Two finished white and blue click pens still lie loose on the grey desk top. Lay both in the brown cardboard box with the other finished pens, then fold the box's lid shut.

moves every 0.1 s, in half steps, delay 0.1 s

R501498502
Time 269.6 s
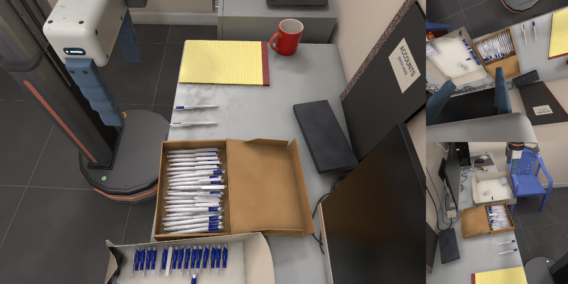C559 R473568324500600500507500600096e405520316

R499494503e502496499
R500480504e500484500
R502464503e500464500
R502456503e500454500
R499458503e502462499
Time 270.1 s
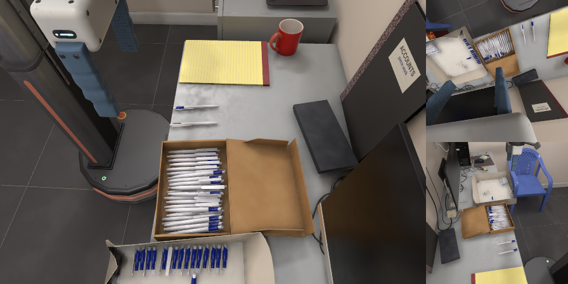C559 R473562324500600500507500600096e405515316

R501468502e502474499
R501482502e502488499
Re502498499
hold
hold
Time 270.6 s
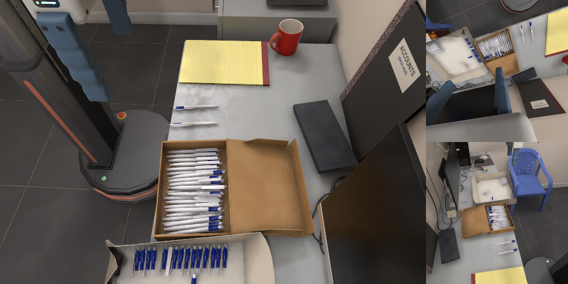C559 R473556324500600500507500600096e405509316

R502500503
R505504504501504497500
R515512505504510495500
R525522505506518491500
R536532508509526487500e508536495
R545542511514534484500e511556495
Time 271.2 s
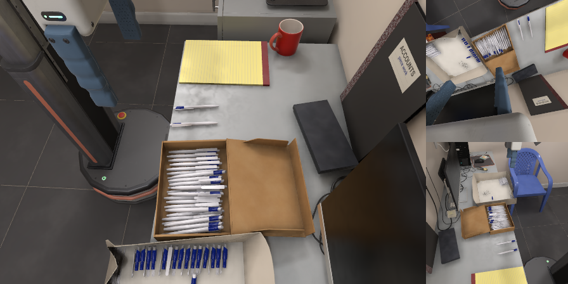C559 R476559324504600503515496599096e406512316

R554552513517544482500e508568497
R560562516520552480500e510580501
R562568519526558478500e506586510
R563574524532564479500
R561580528536572482500
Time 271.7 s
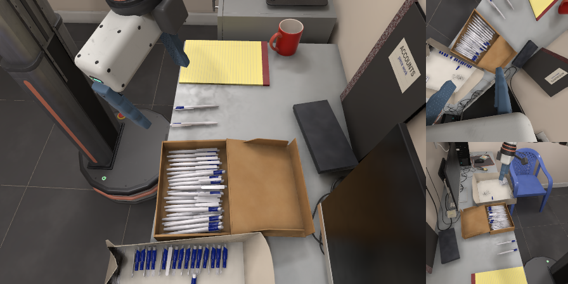C559 R490575327525596515553473581096e409532316

R556584531542576485500
R548586534546578487500
R537590536550580489500
R525596536550582492500
R510602534550582496500
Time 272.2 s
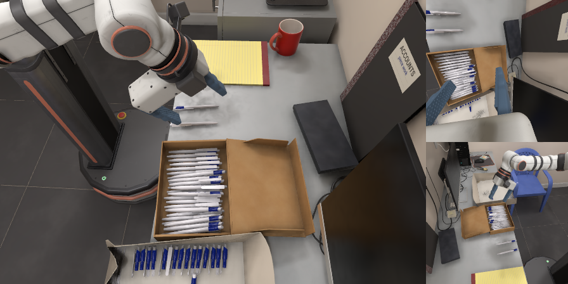C559 R504599336552582525583444510096e407560327

R493602538549580499500
R481596541548576500500
R473590546545572500500
R464582552543566501500
R461570554540558503500
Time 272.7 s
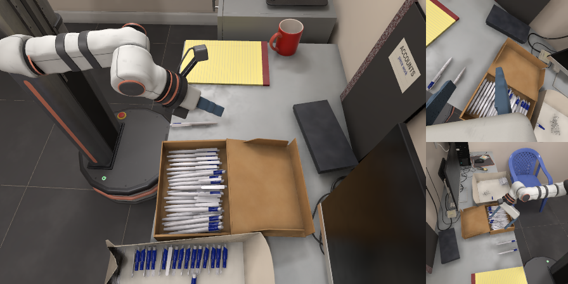C559 R502626346569571514558459430096e398581353

R461560554536552501500
R464550554533544500500
R468538549529538500500
R473528543524532501500
R479522537519524500500
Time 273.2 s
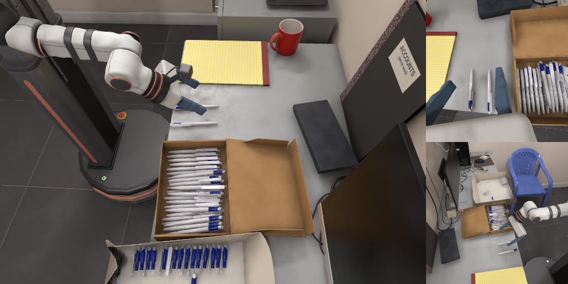C559 R492642360573568504516489402096e390586376

R482516528512516500500
R490508518507510500500
hold
hold
R501502502500500500460
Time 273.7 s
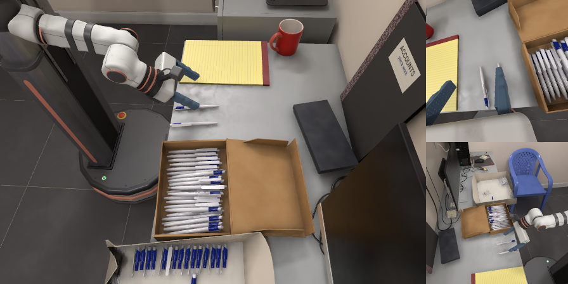C559 R488645367573568501501500400096e388585385

R498514501500498500460
R496530500500496500460
R493548500500496500460
R492560498500496500460
R494556499500496500477
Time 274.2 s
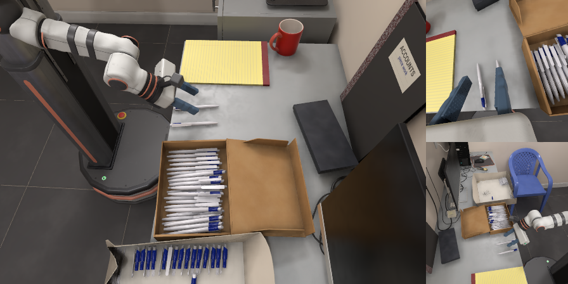C559 R488650366573568502503500400058e389585383

R496546500
R498536501501498502500
R501530502
R504526502
R506522501
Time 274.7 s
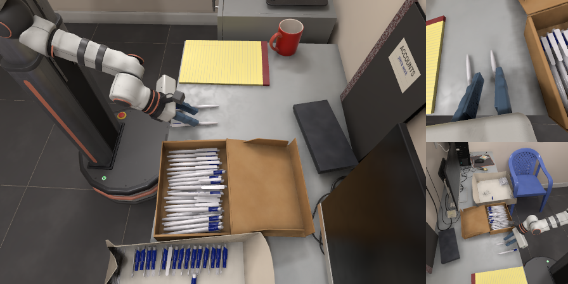C559 R487665366573568504506500400030e395587381

R503512501
hold
hold
R498500501500500500478
hold
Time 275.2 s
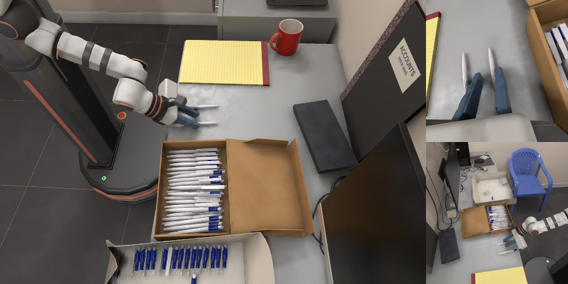C559 R487667366573568505506500400030e397587381

hold
hold
hold
R501500502500500500497
R501490502
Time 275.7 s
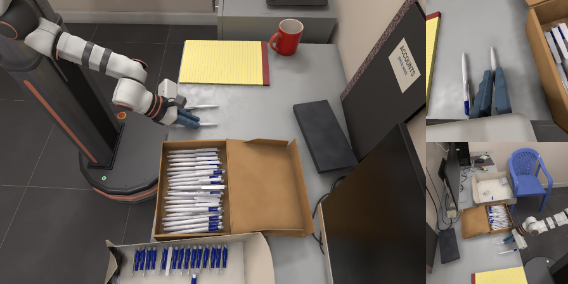C559 R487667366573568505506501400010e397587381

R501472502
R502450499
R502432492
R501434487
R503452486
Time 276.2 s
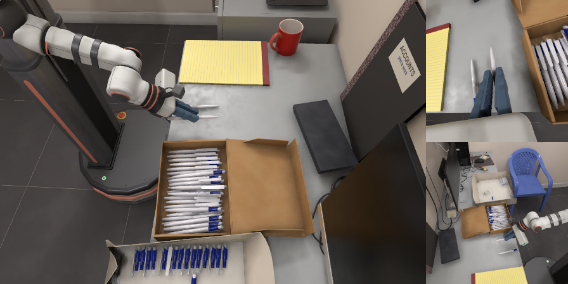C559 R487655364573568505506501400010e391586380

R505470490
hold
hold
hold
hold
hold
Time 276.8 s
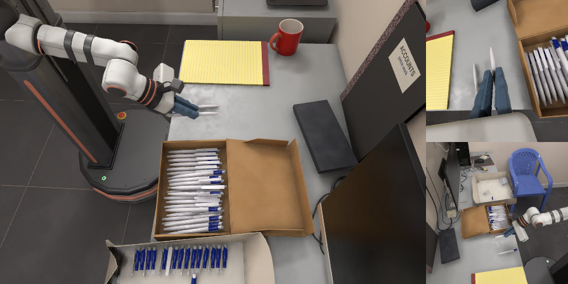C559 R488650363573568505506501400010e388585378

R501500483
R501498461
R503498438497502499500
R506498420497504499500
R506496410500504500500
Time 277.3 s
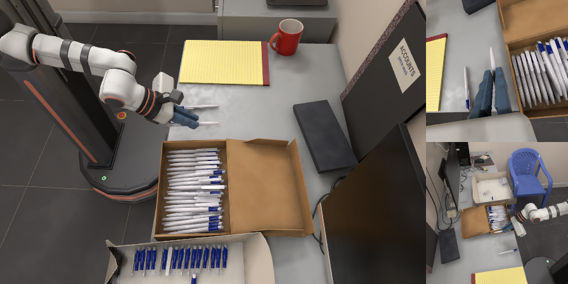C559 R488650352573568503505500400010e389585371

R505500409500504500500
R505512419498504501500
R502528437498504501500
R501544464
R500552488
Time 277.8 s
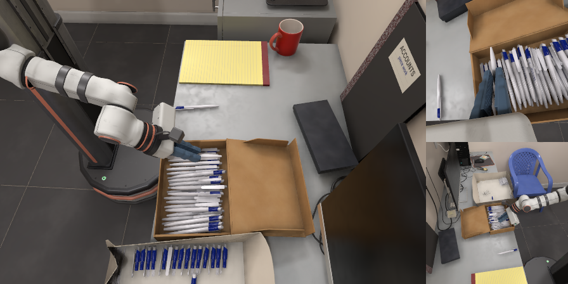C559 R489653331573568502502500400010e395581355

R500544500
R499530503500500500508
R499514503
R499504503
hold
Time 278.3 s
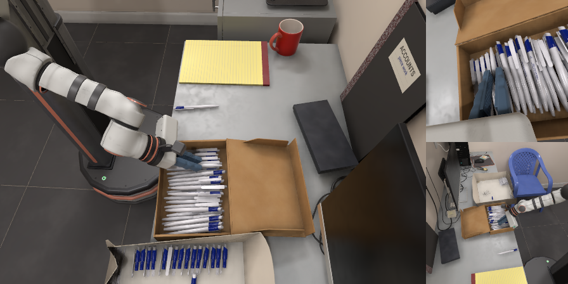C559 R489663330574568501501500400011e402583356

hold
hold
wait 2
R499498503
hold
R499498503
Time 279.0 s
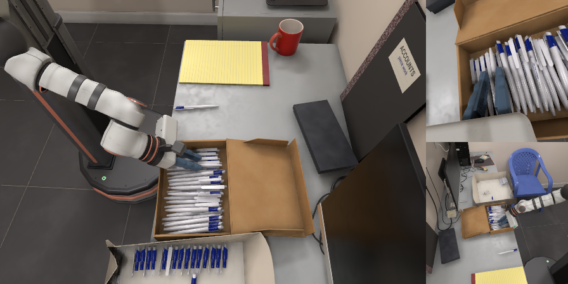C559 R489663330573568501502500400018e402583356

hold
hold
R501478502
R500456507
R498442527498498501500
R497440552500496500512
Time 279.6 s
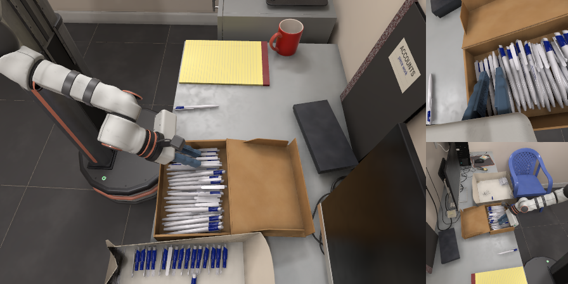C559 R489657331573568501502500400018e398582355

R494460580500494500500
R492484603499492498500
R493500611499490498500
R492508610500490500500
R492514605500490500500
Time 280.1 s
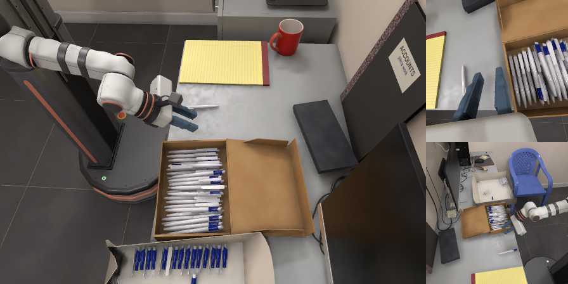C559 R487650355573569506509499400030e389584368

R493516597500490500500
R494516575502492499500
R495512551
R497506525501498502500
R501502509501498502500
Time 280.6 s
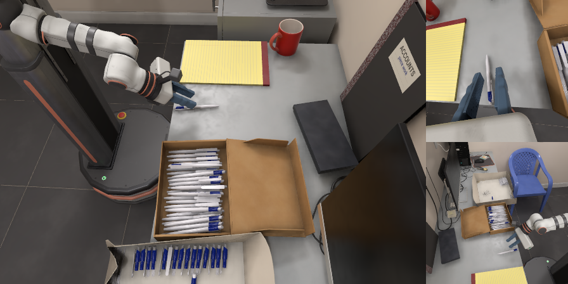C559 R485654374573568510514499401030e388585386

hold
hold
hold
hold
R505512511
R511524521500498500500
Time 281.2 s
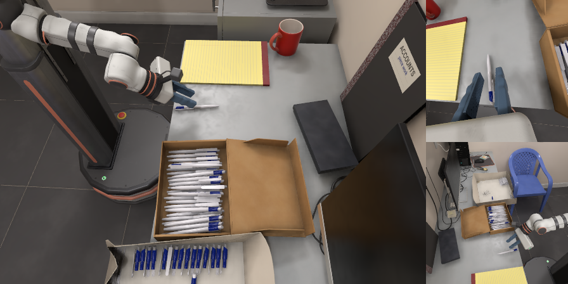C559 R485654375572568511515500401030e388585387

R515532526
R515538526500498500500
R513536520
R509530511
R506526506
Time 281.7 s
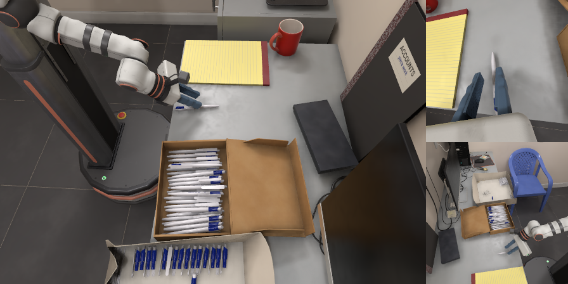C559 R489662381572568512516500401030e396586389

R505522504
R504512502
hold
hold
R498500501500498500478
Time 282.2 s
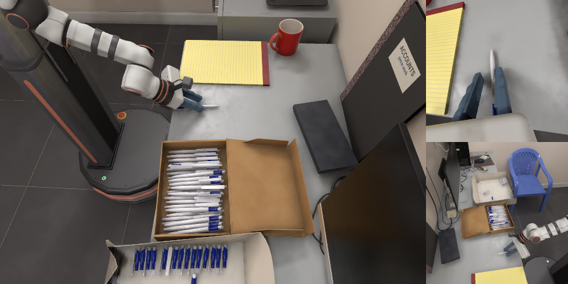C559 R490667382572568512517500401030e400587389

hold
R501500502500500500500
hold
R501496502
R499480503
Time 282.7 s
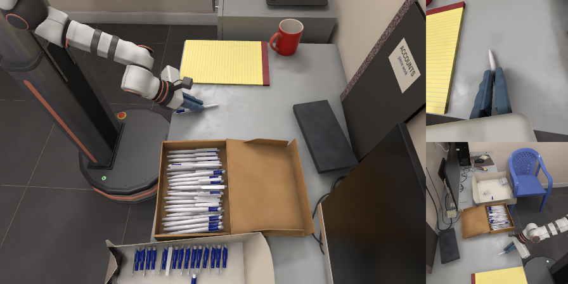C559 R490667382572568512517500401010e400587388

R498460501
R501442494
R501430487
R501440487
R501460487
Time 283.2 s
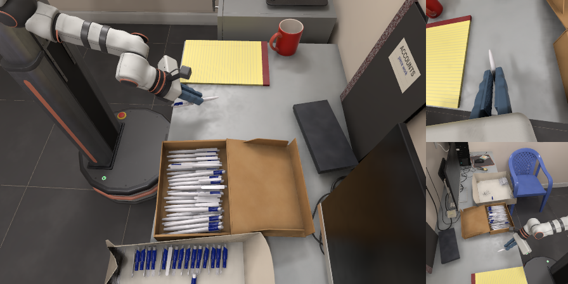C559 R490655380572568513517500402010e393586390

R503482493
hold
R501500502
hold
hold
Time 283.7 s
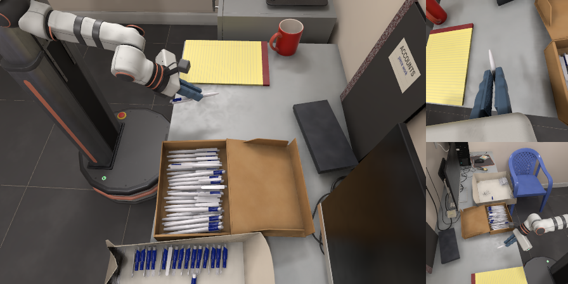C559 R490650378572568512517500401010e391585389

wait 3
R501500502
hold
hold
R501500483500502500500
R501500464500504500500
R499500443500506500500
R499498425500510500500
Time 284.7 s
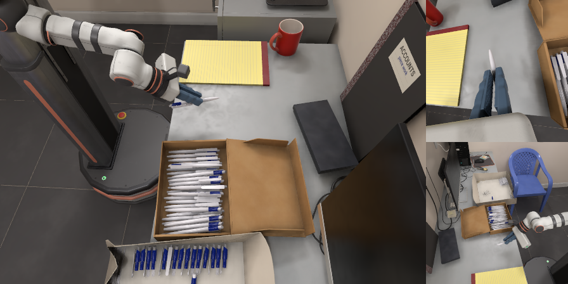C559 R490650372572568511515500401010e391586385

R498498411500512500500
R498498408498510501500
R500496407498510501500
R498500408499512498500
R498516423499510498500
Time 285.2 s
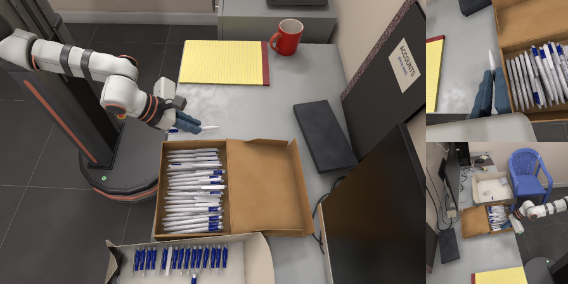C559 R490649347573568504505500400010e391584367

R499534443498508501500
R499546469
R500550493
R499542503
R499528503500500500508
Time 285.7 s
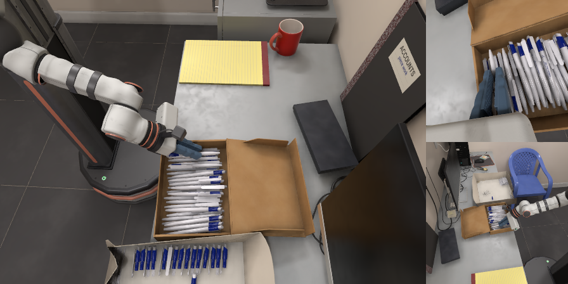C559 R489660336573568500501500400010e398584360

R499514503
hold
hold
hold
hold
R498500501
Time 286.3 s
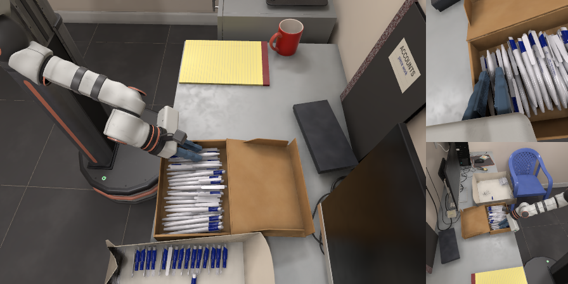C559 R489663337573568501501500400018e400584361

R498488501498500501500
R501466502496498500500
R508444502491494501500
R520430501484490501500
R534430502478486502500
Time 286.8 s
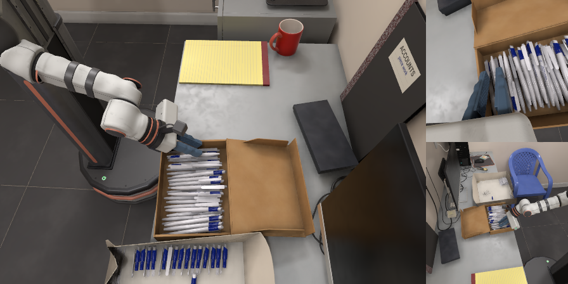C559 R490654336572569500504495400018e396584360

R549442502472482504500
R556452502469482503500
R559456503471482502500
R559458503471482502500
R559462503469482503500
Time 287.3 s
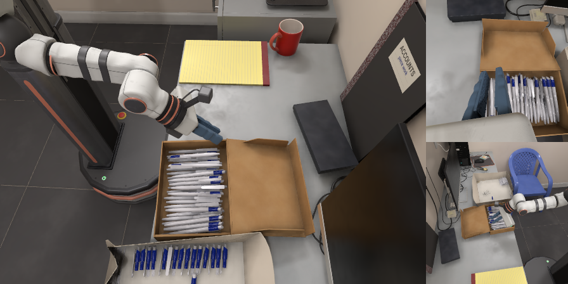C559 R504639337571570493521469407018e402585362

R557466504469482503500
R559468503472480504500
R559470503472480504530
R559474503471482502500
R562478503471482502500
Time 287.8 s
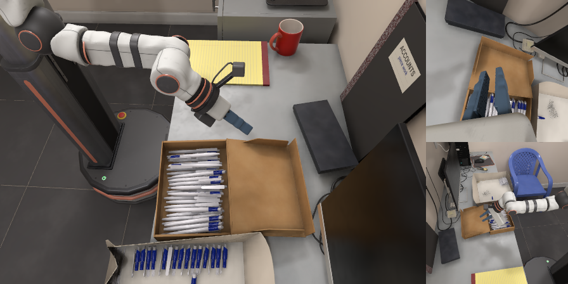C559 R521631337571569486538446425023e417585366

R562482503470482505500
R562484503470482505500
R562486503471482502500
R562486503471482502500
R562488503471482502500
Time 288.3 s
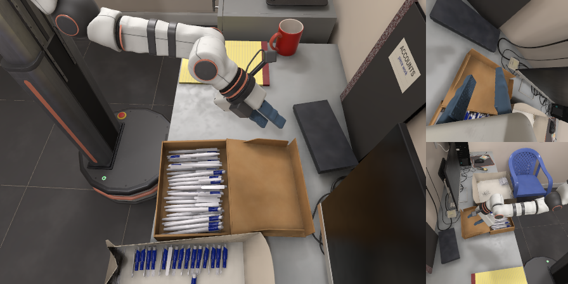C559 R539626337572567479552429452048e435579371

R557490504473484503500
R547490503476486503500
R530492502471478507500
R511496502455462515500
R501498502439448520500
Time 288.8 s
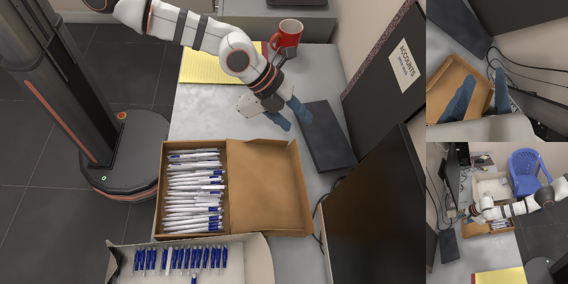C559 R552624337573564475562423486048e451568373

R497498502430440524500
R497498502425436527500
R497498502424434525500
R498498501424434525500
R498498501422434526500
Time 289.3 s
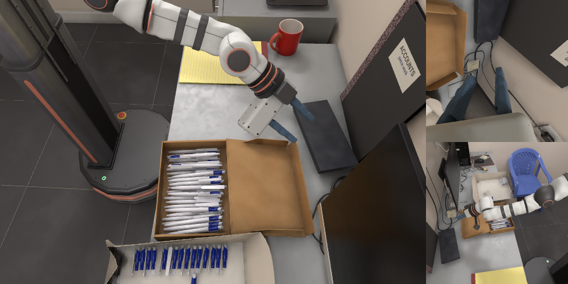C559 R552624337573563475562453563048e452567373

R497498502422434526500
R497498502422434526500
R497498502422434526500
R497498502425434527500
R497498502425434527500
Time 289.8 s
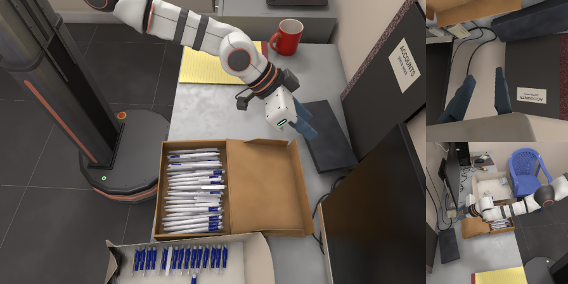C559 R552624337573563474509528596048e452567373

R498496501424432525500
R498498501424432525500
R498500501424434525500
R499498503431440523500
R499496503444450520500
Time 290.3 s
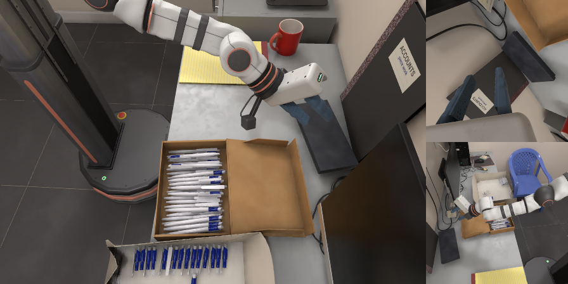C559 R552625337573564475443577530048e452567373

R497498502463466512500
R497498502483486504500
hold
R498498501500500500500
hold
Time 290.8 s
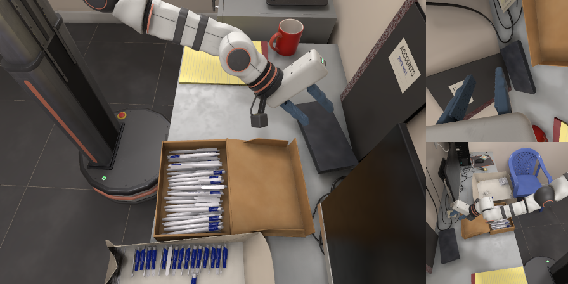C559 R552624337573563474434575499048e452567373

hold
R498502504
R498510504e502508499
R499522503e500524500
R498534501e500538500
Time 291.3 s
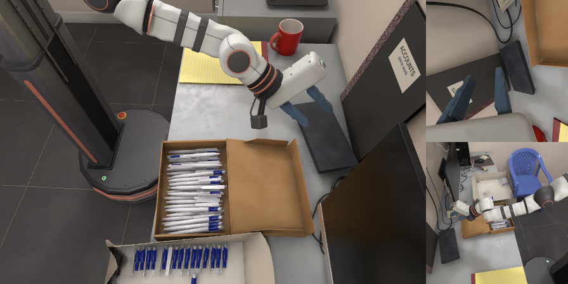C559 R552625337573563474434575499048e452568373

R498542501e503538498
R498548501e509530499
R499546503e511528498
R499538503e502536499
R498536501e499542498
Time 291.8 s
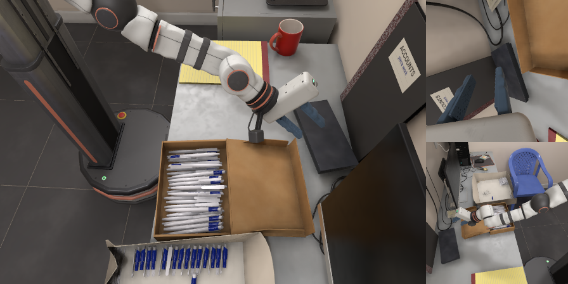C559 R552639337573563474434575499048e453577373

R498540501e502538499
R498540501e502538499
R498538501e500540500
R497538502e500540500
R499534503e498540501
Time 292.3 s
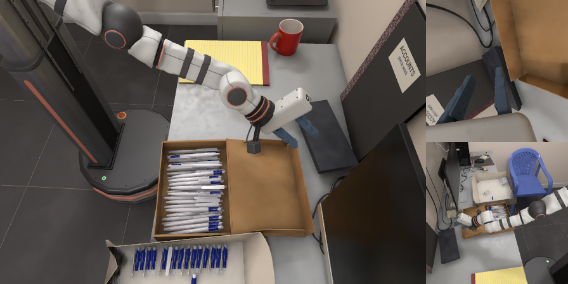C559 R552649337573564474434575499048e454589373

R499538503e500540500
R497542502e502540499
R498536501e499540498
R498534501e497542499
R498530501e494546502
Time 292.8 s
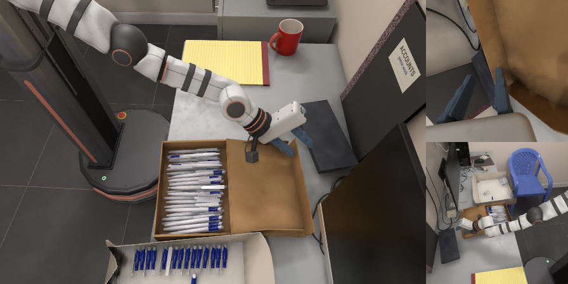C559 R552661337573563474434575499048e453600373

R499520503e491542501
hold
hold
R497504502
hold
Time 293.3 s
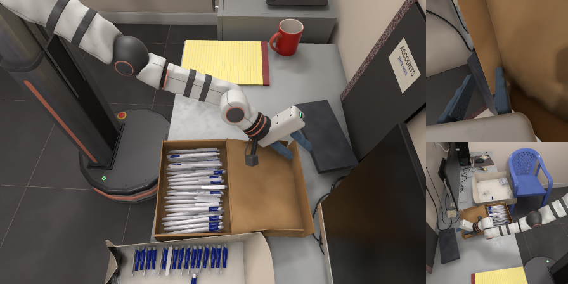C559 R552664337573564475434575499048e452608373

hold
R497508502
R495510503501500497460
R495510503501500497460
R494510502499502498460
R494510502499502498460
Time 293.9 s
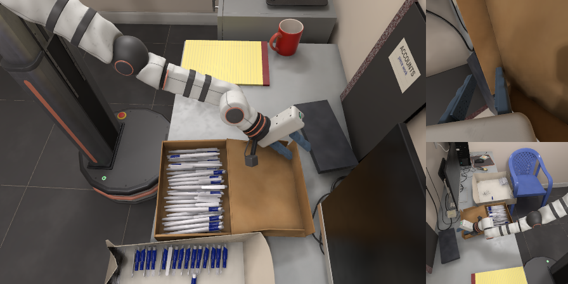C559 R552665337573564475434575500037e453607373

R494510502499500498475
hold
R494510502
R494496502500502500500
R497480502499502503500
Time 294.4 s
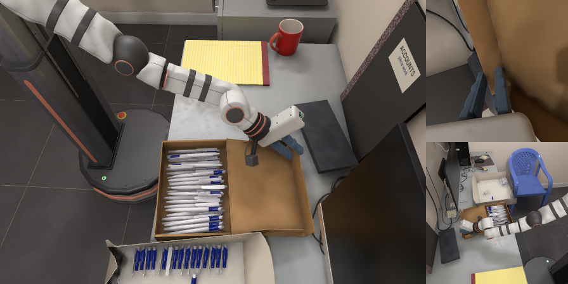C559 R552664337573564475434575499022e453607373

R498464501500502504500
R498450501500500504500
R494434502500500507500
R487422501499502510500
R479416501500502512500
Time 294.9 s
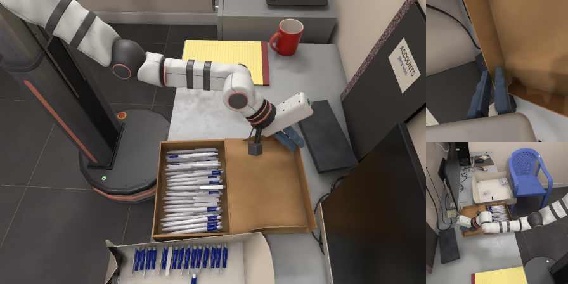C559 R551651338568569475428570499012e450610373

R472418501500502514500
R462420500500502514500
R455424500500500512500
R448434500502500499500
R445444500501502483500
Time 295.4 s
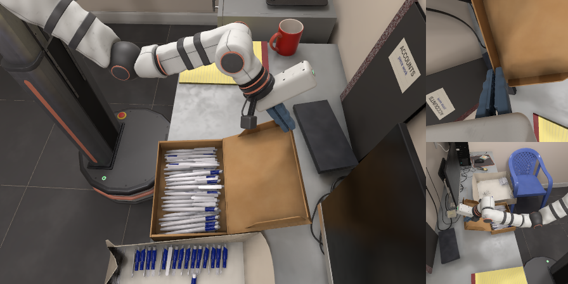C559 R541630338559576475421561499003e449610372

R448456500502502473500
R450466499501502468500
R450472499501502464500
R447476499501502464500
R444482498502502466500
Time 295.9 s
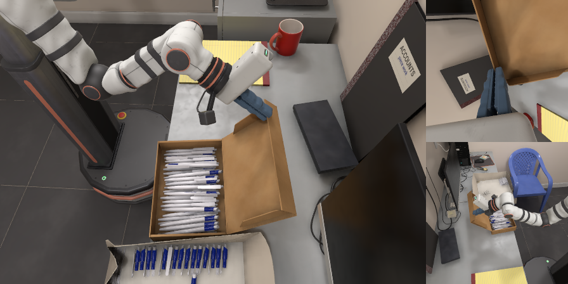C559 R527618337580555475443582499002e430622367

R444486498500502467500
R442492499500502467500
R444496498500502467500
R451502498500502474500
R464506499500500481500
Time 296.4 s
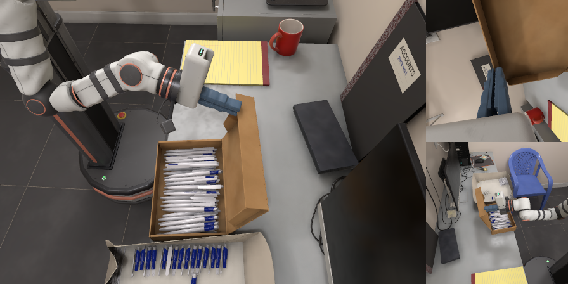C559 R512613337594524475475597500002e400624357

R481508500501500490500
hold
R503510501
hold
R500510500
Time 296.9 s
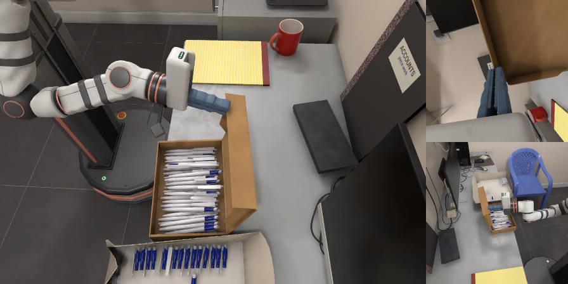C559 R508612337595517475483598500002e391620353

R492514498500500504500
R484516498500498507540
R490516499500498507540
R499516498502500506540
R504516500500500504540
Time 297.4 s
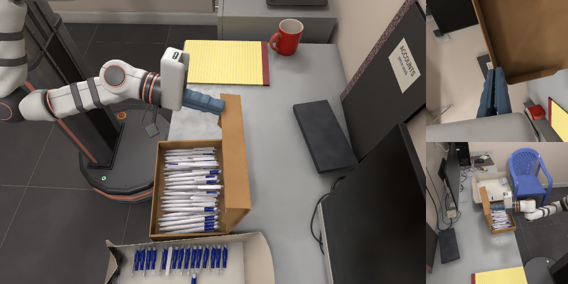C559 R505613337595518476482598499003e388617348

R504502502499498503540
hold
R499498503500500500500
R499500503
hold
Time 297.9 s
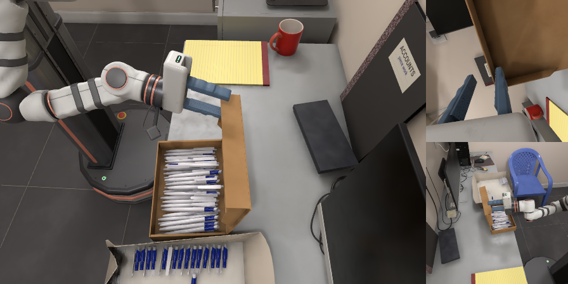C559 R505615337595520476479598500046e388617348

hold
hold
hold
R502502503499500503500
R507512503499496510500
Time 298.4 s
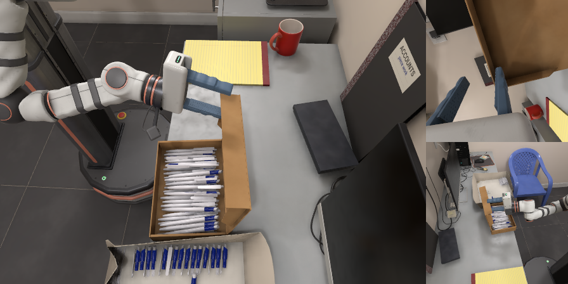C559 R505615337595520476479598500063e388617348

R514524503503492519500
R517536504504490528500
R518540505503488531500
R514534507503488527500
R510526508504490521500
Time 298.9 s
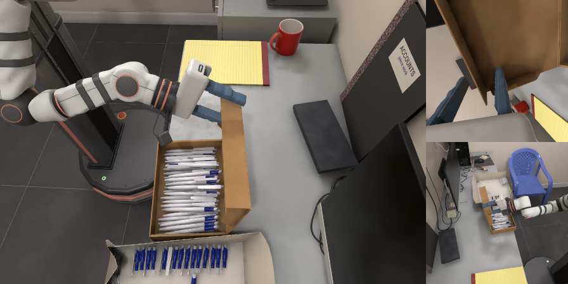C559 R509623337590541485458591500063e394618347

hold
R501502502
R501500502500500500500
hold
hold
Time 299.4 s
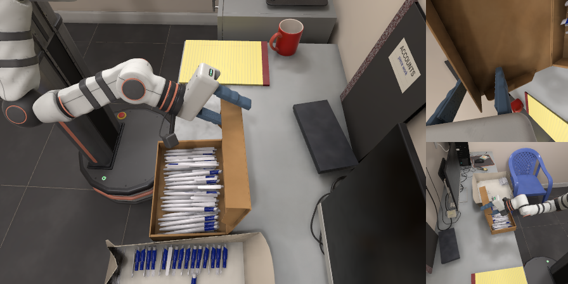C559 R510626338587548488452588500063e397617345

hold
R499500503
Re498492504
Re497488509
R499502503e497486514
Re497484514
Re496478517
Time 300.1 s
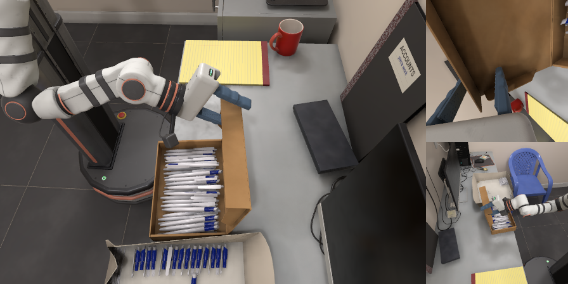C559 R510626338587548488452588499063e397616348

Re499474520
Re497472521
Re499470520
Re500468519
Re499468517
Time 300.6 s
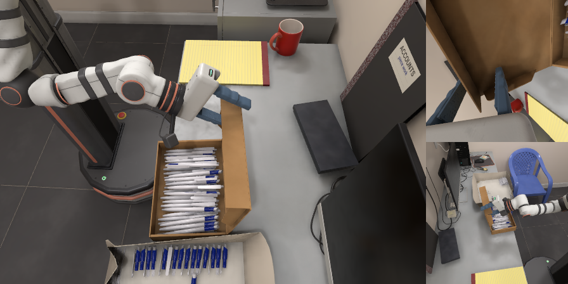C559 R510626338587548488452588499063e396609354

Re501468516
Re503466515
Re504464514
Re504466514
Re504470509
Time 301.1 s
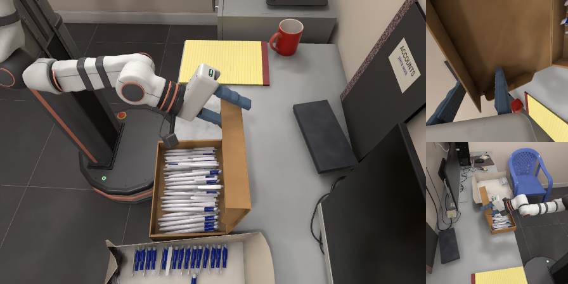C559 R510626338587548488452588499063e396600359

Re504474507
R500498500e503480505
Re502484503
R499498503
hold
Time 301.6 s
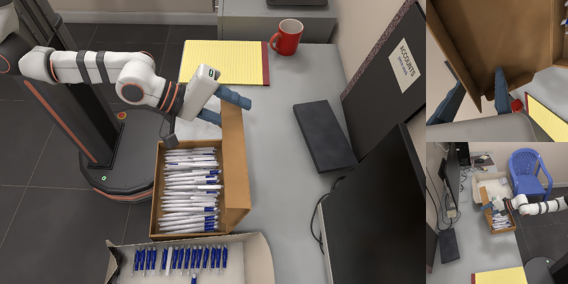C559 R510626338587548488452588500063e397594362

hold
hold
R498502501503496512500
R497506502503492524500
R495510503505490530500
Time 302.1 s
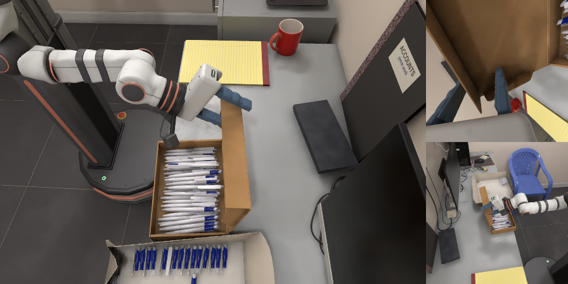C559 R510626338584553491447585500063e398593361

R492510505507490533500
R484504505508490531500
R473502503506492525500
R457494499502496511500
R440490498501498497500
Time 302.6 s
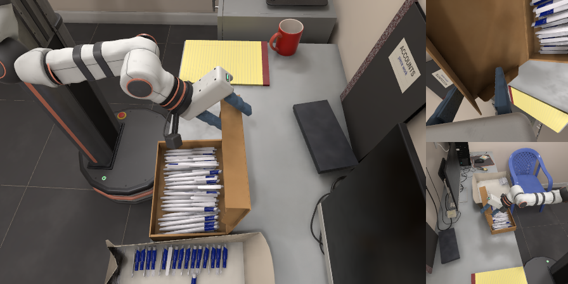C559 R505628338568573501427568499063e402590353

R425494501501500487500
R415504505501500483500
R412518514500500486500
R412530518500500493500
R415542516
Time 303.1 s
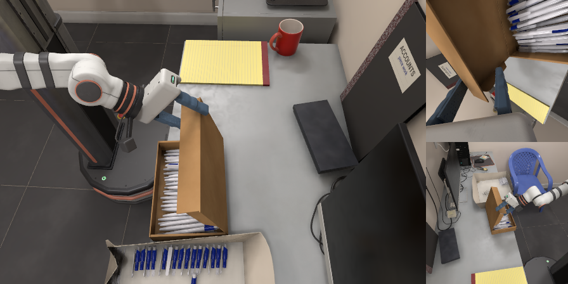C559 R485629339575566501434575499063e378577342

R418554510499498503500
R422564505500498507500
R431570499501500509500
R451574498501500509500
R469576501499500510500
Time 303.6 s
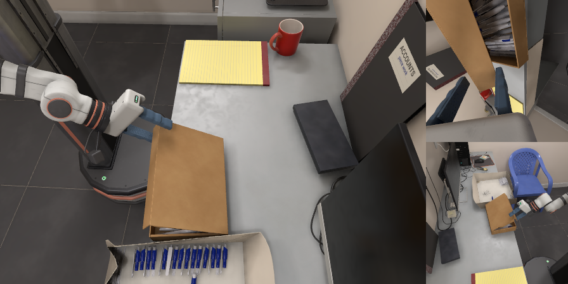C559 R463644341574568501432574499063e366573349

R482572502499500510500
R485564503501500509500
R479552501
R474540500500500504500
R479530501
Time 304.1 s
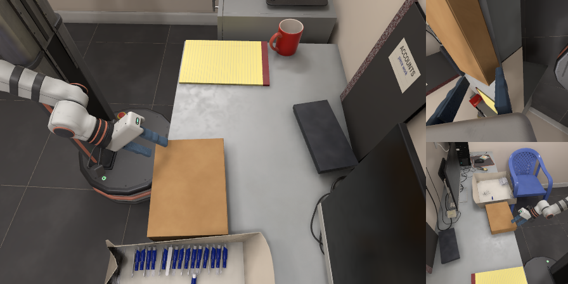C559 R456664341569572501428569499063e369580357

R489524502
R498514501
hold
hold
hold
hold
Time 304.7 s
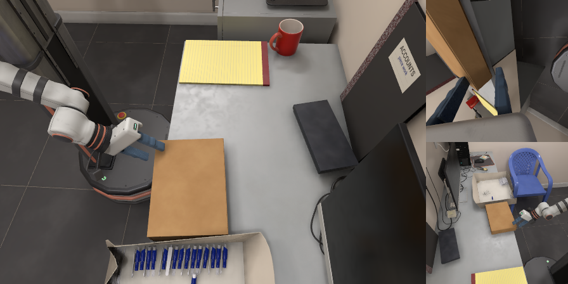C559 R454668341568573501427568499063e370582359

R503500501498500501500
R504500502
hold
hold
hold
R503484501500500500533
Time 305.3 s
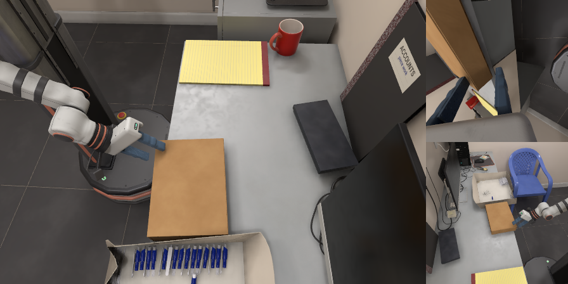C559 R454668341568573501427568499063e370582359

R504468502
R511452502
R520442501
R527440502
R530444502
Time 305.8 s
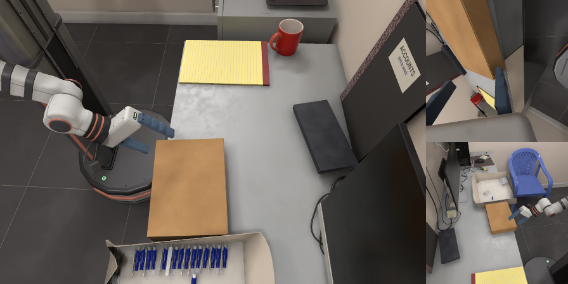C559 R457657341568573501427568499096e366578355

R525458503
R518472503
R510486501
R504496502
hold
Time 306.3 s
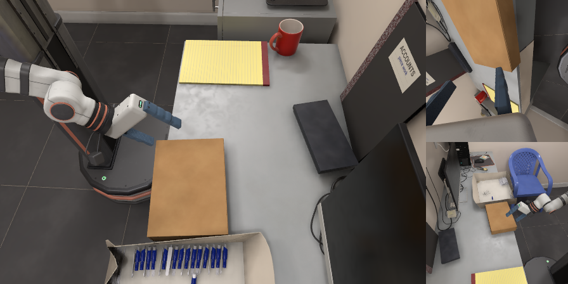C559 R461648341568573501427568499096e366574349

R501500502
hold
hold
hold
hold
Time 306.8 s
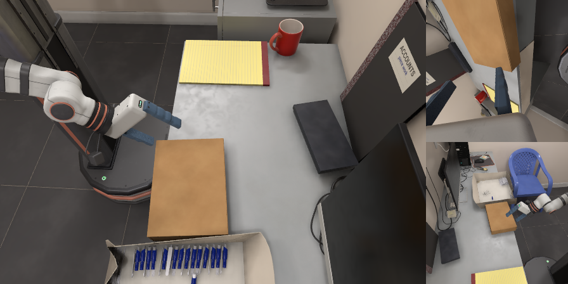C559 R461648341568573501427568499096e366574349

hold
hold
hold
hold
hold
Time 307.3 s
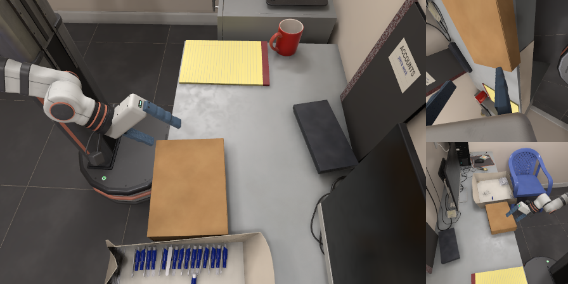C559 R461648341568573501427568499096e366574349

done
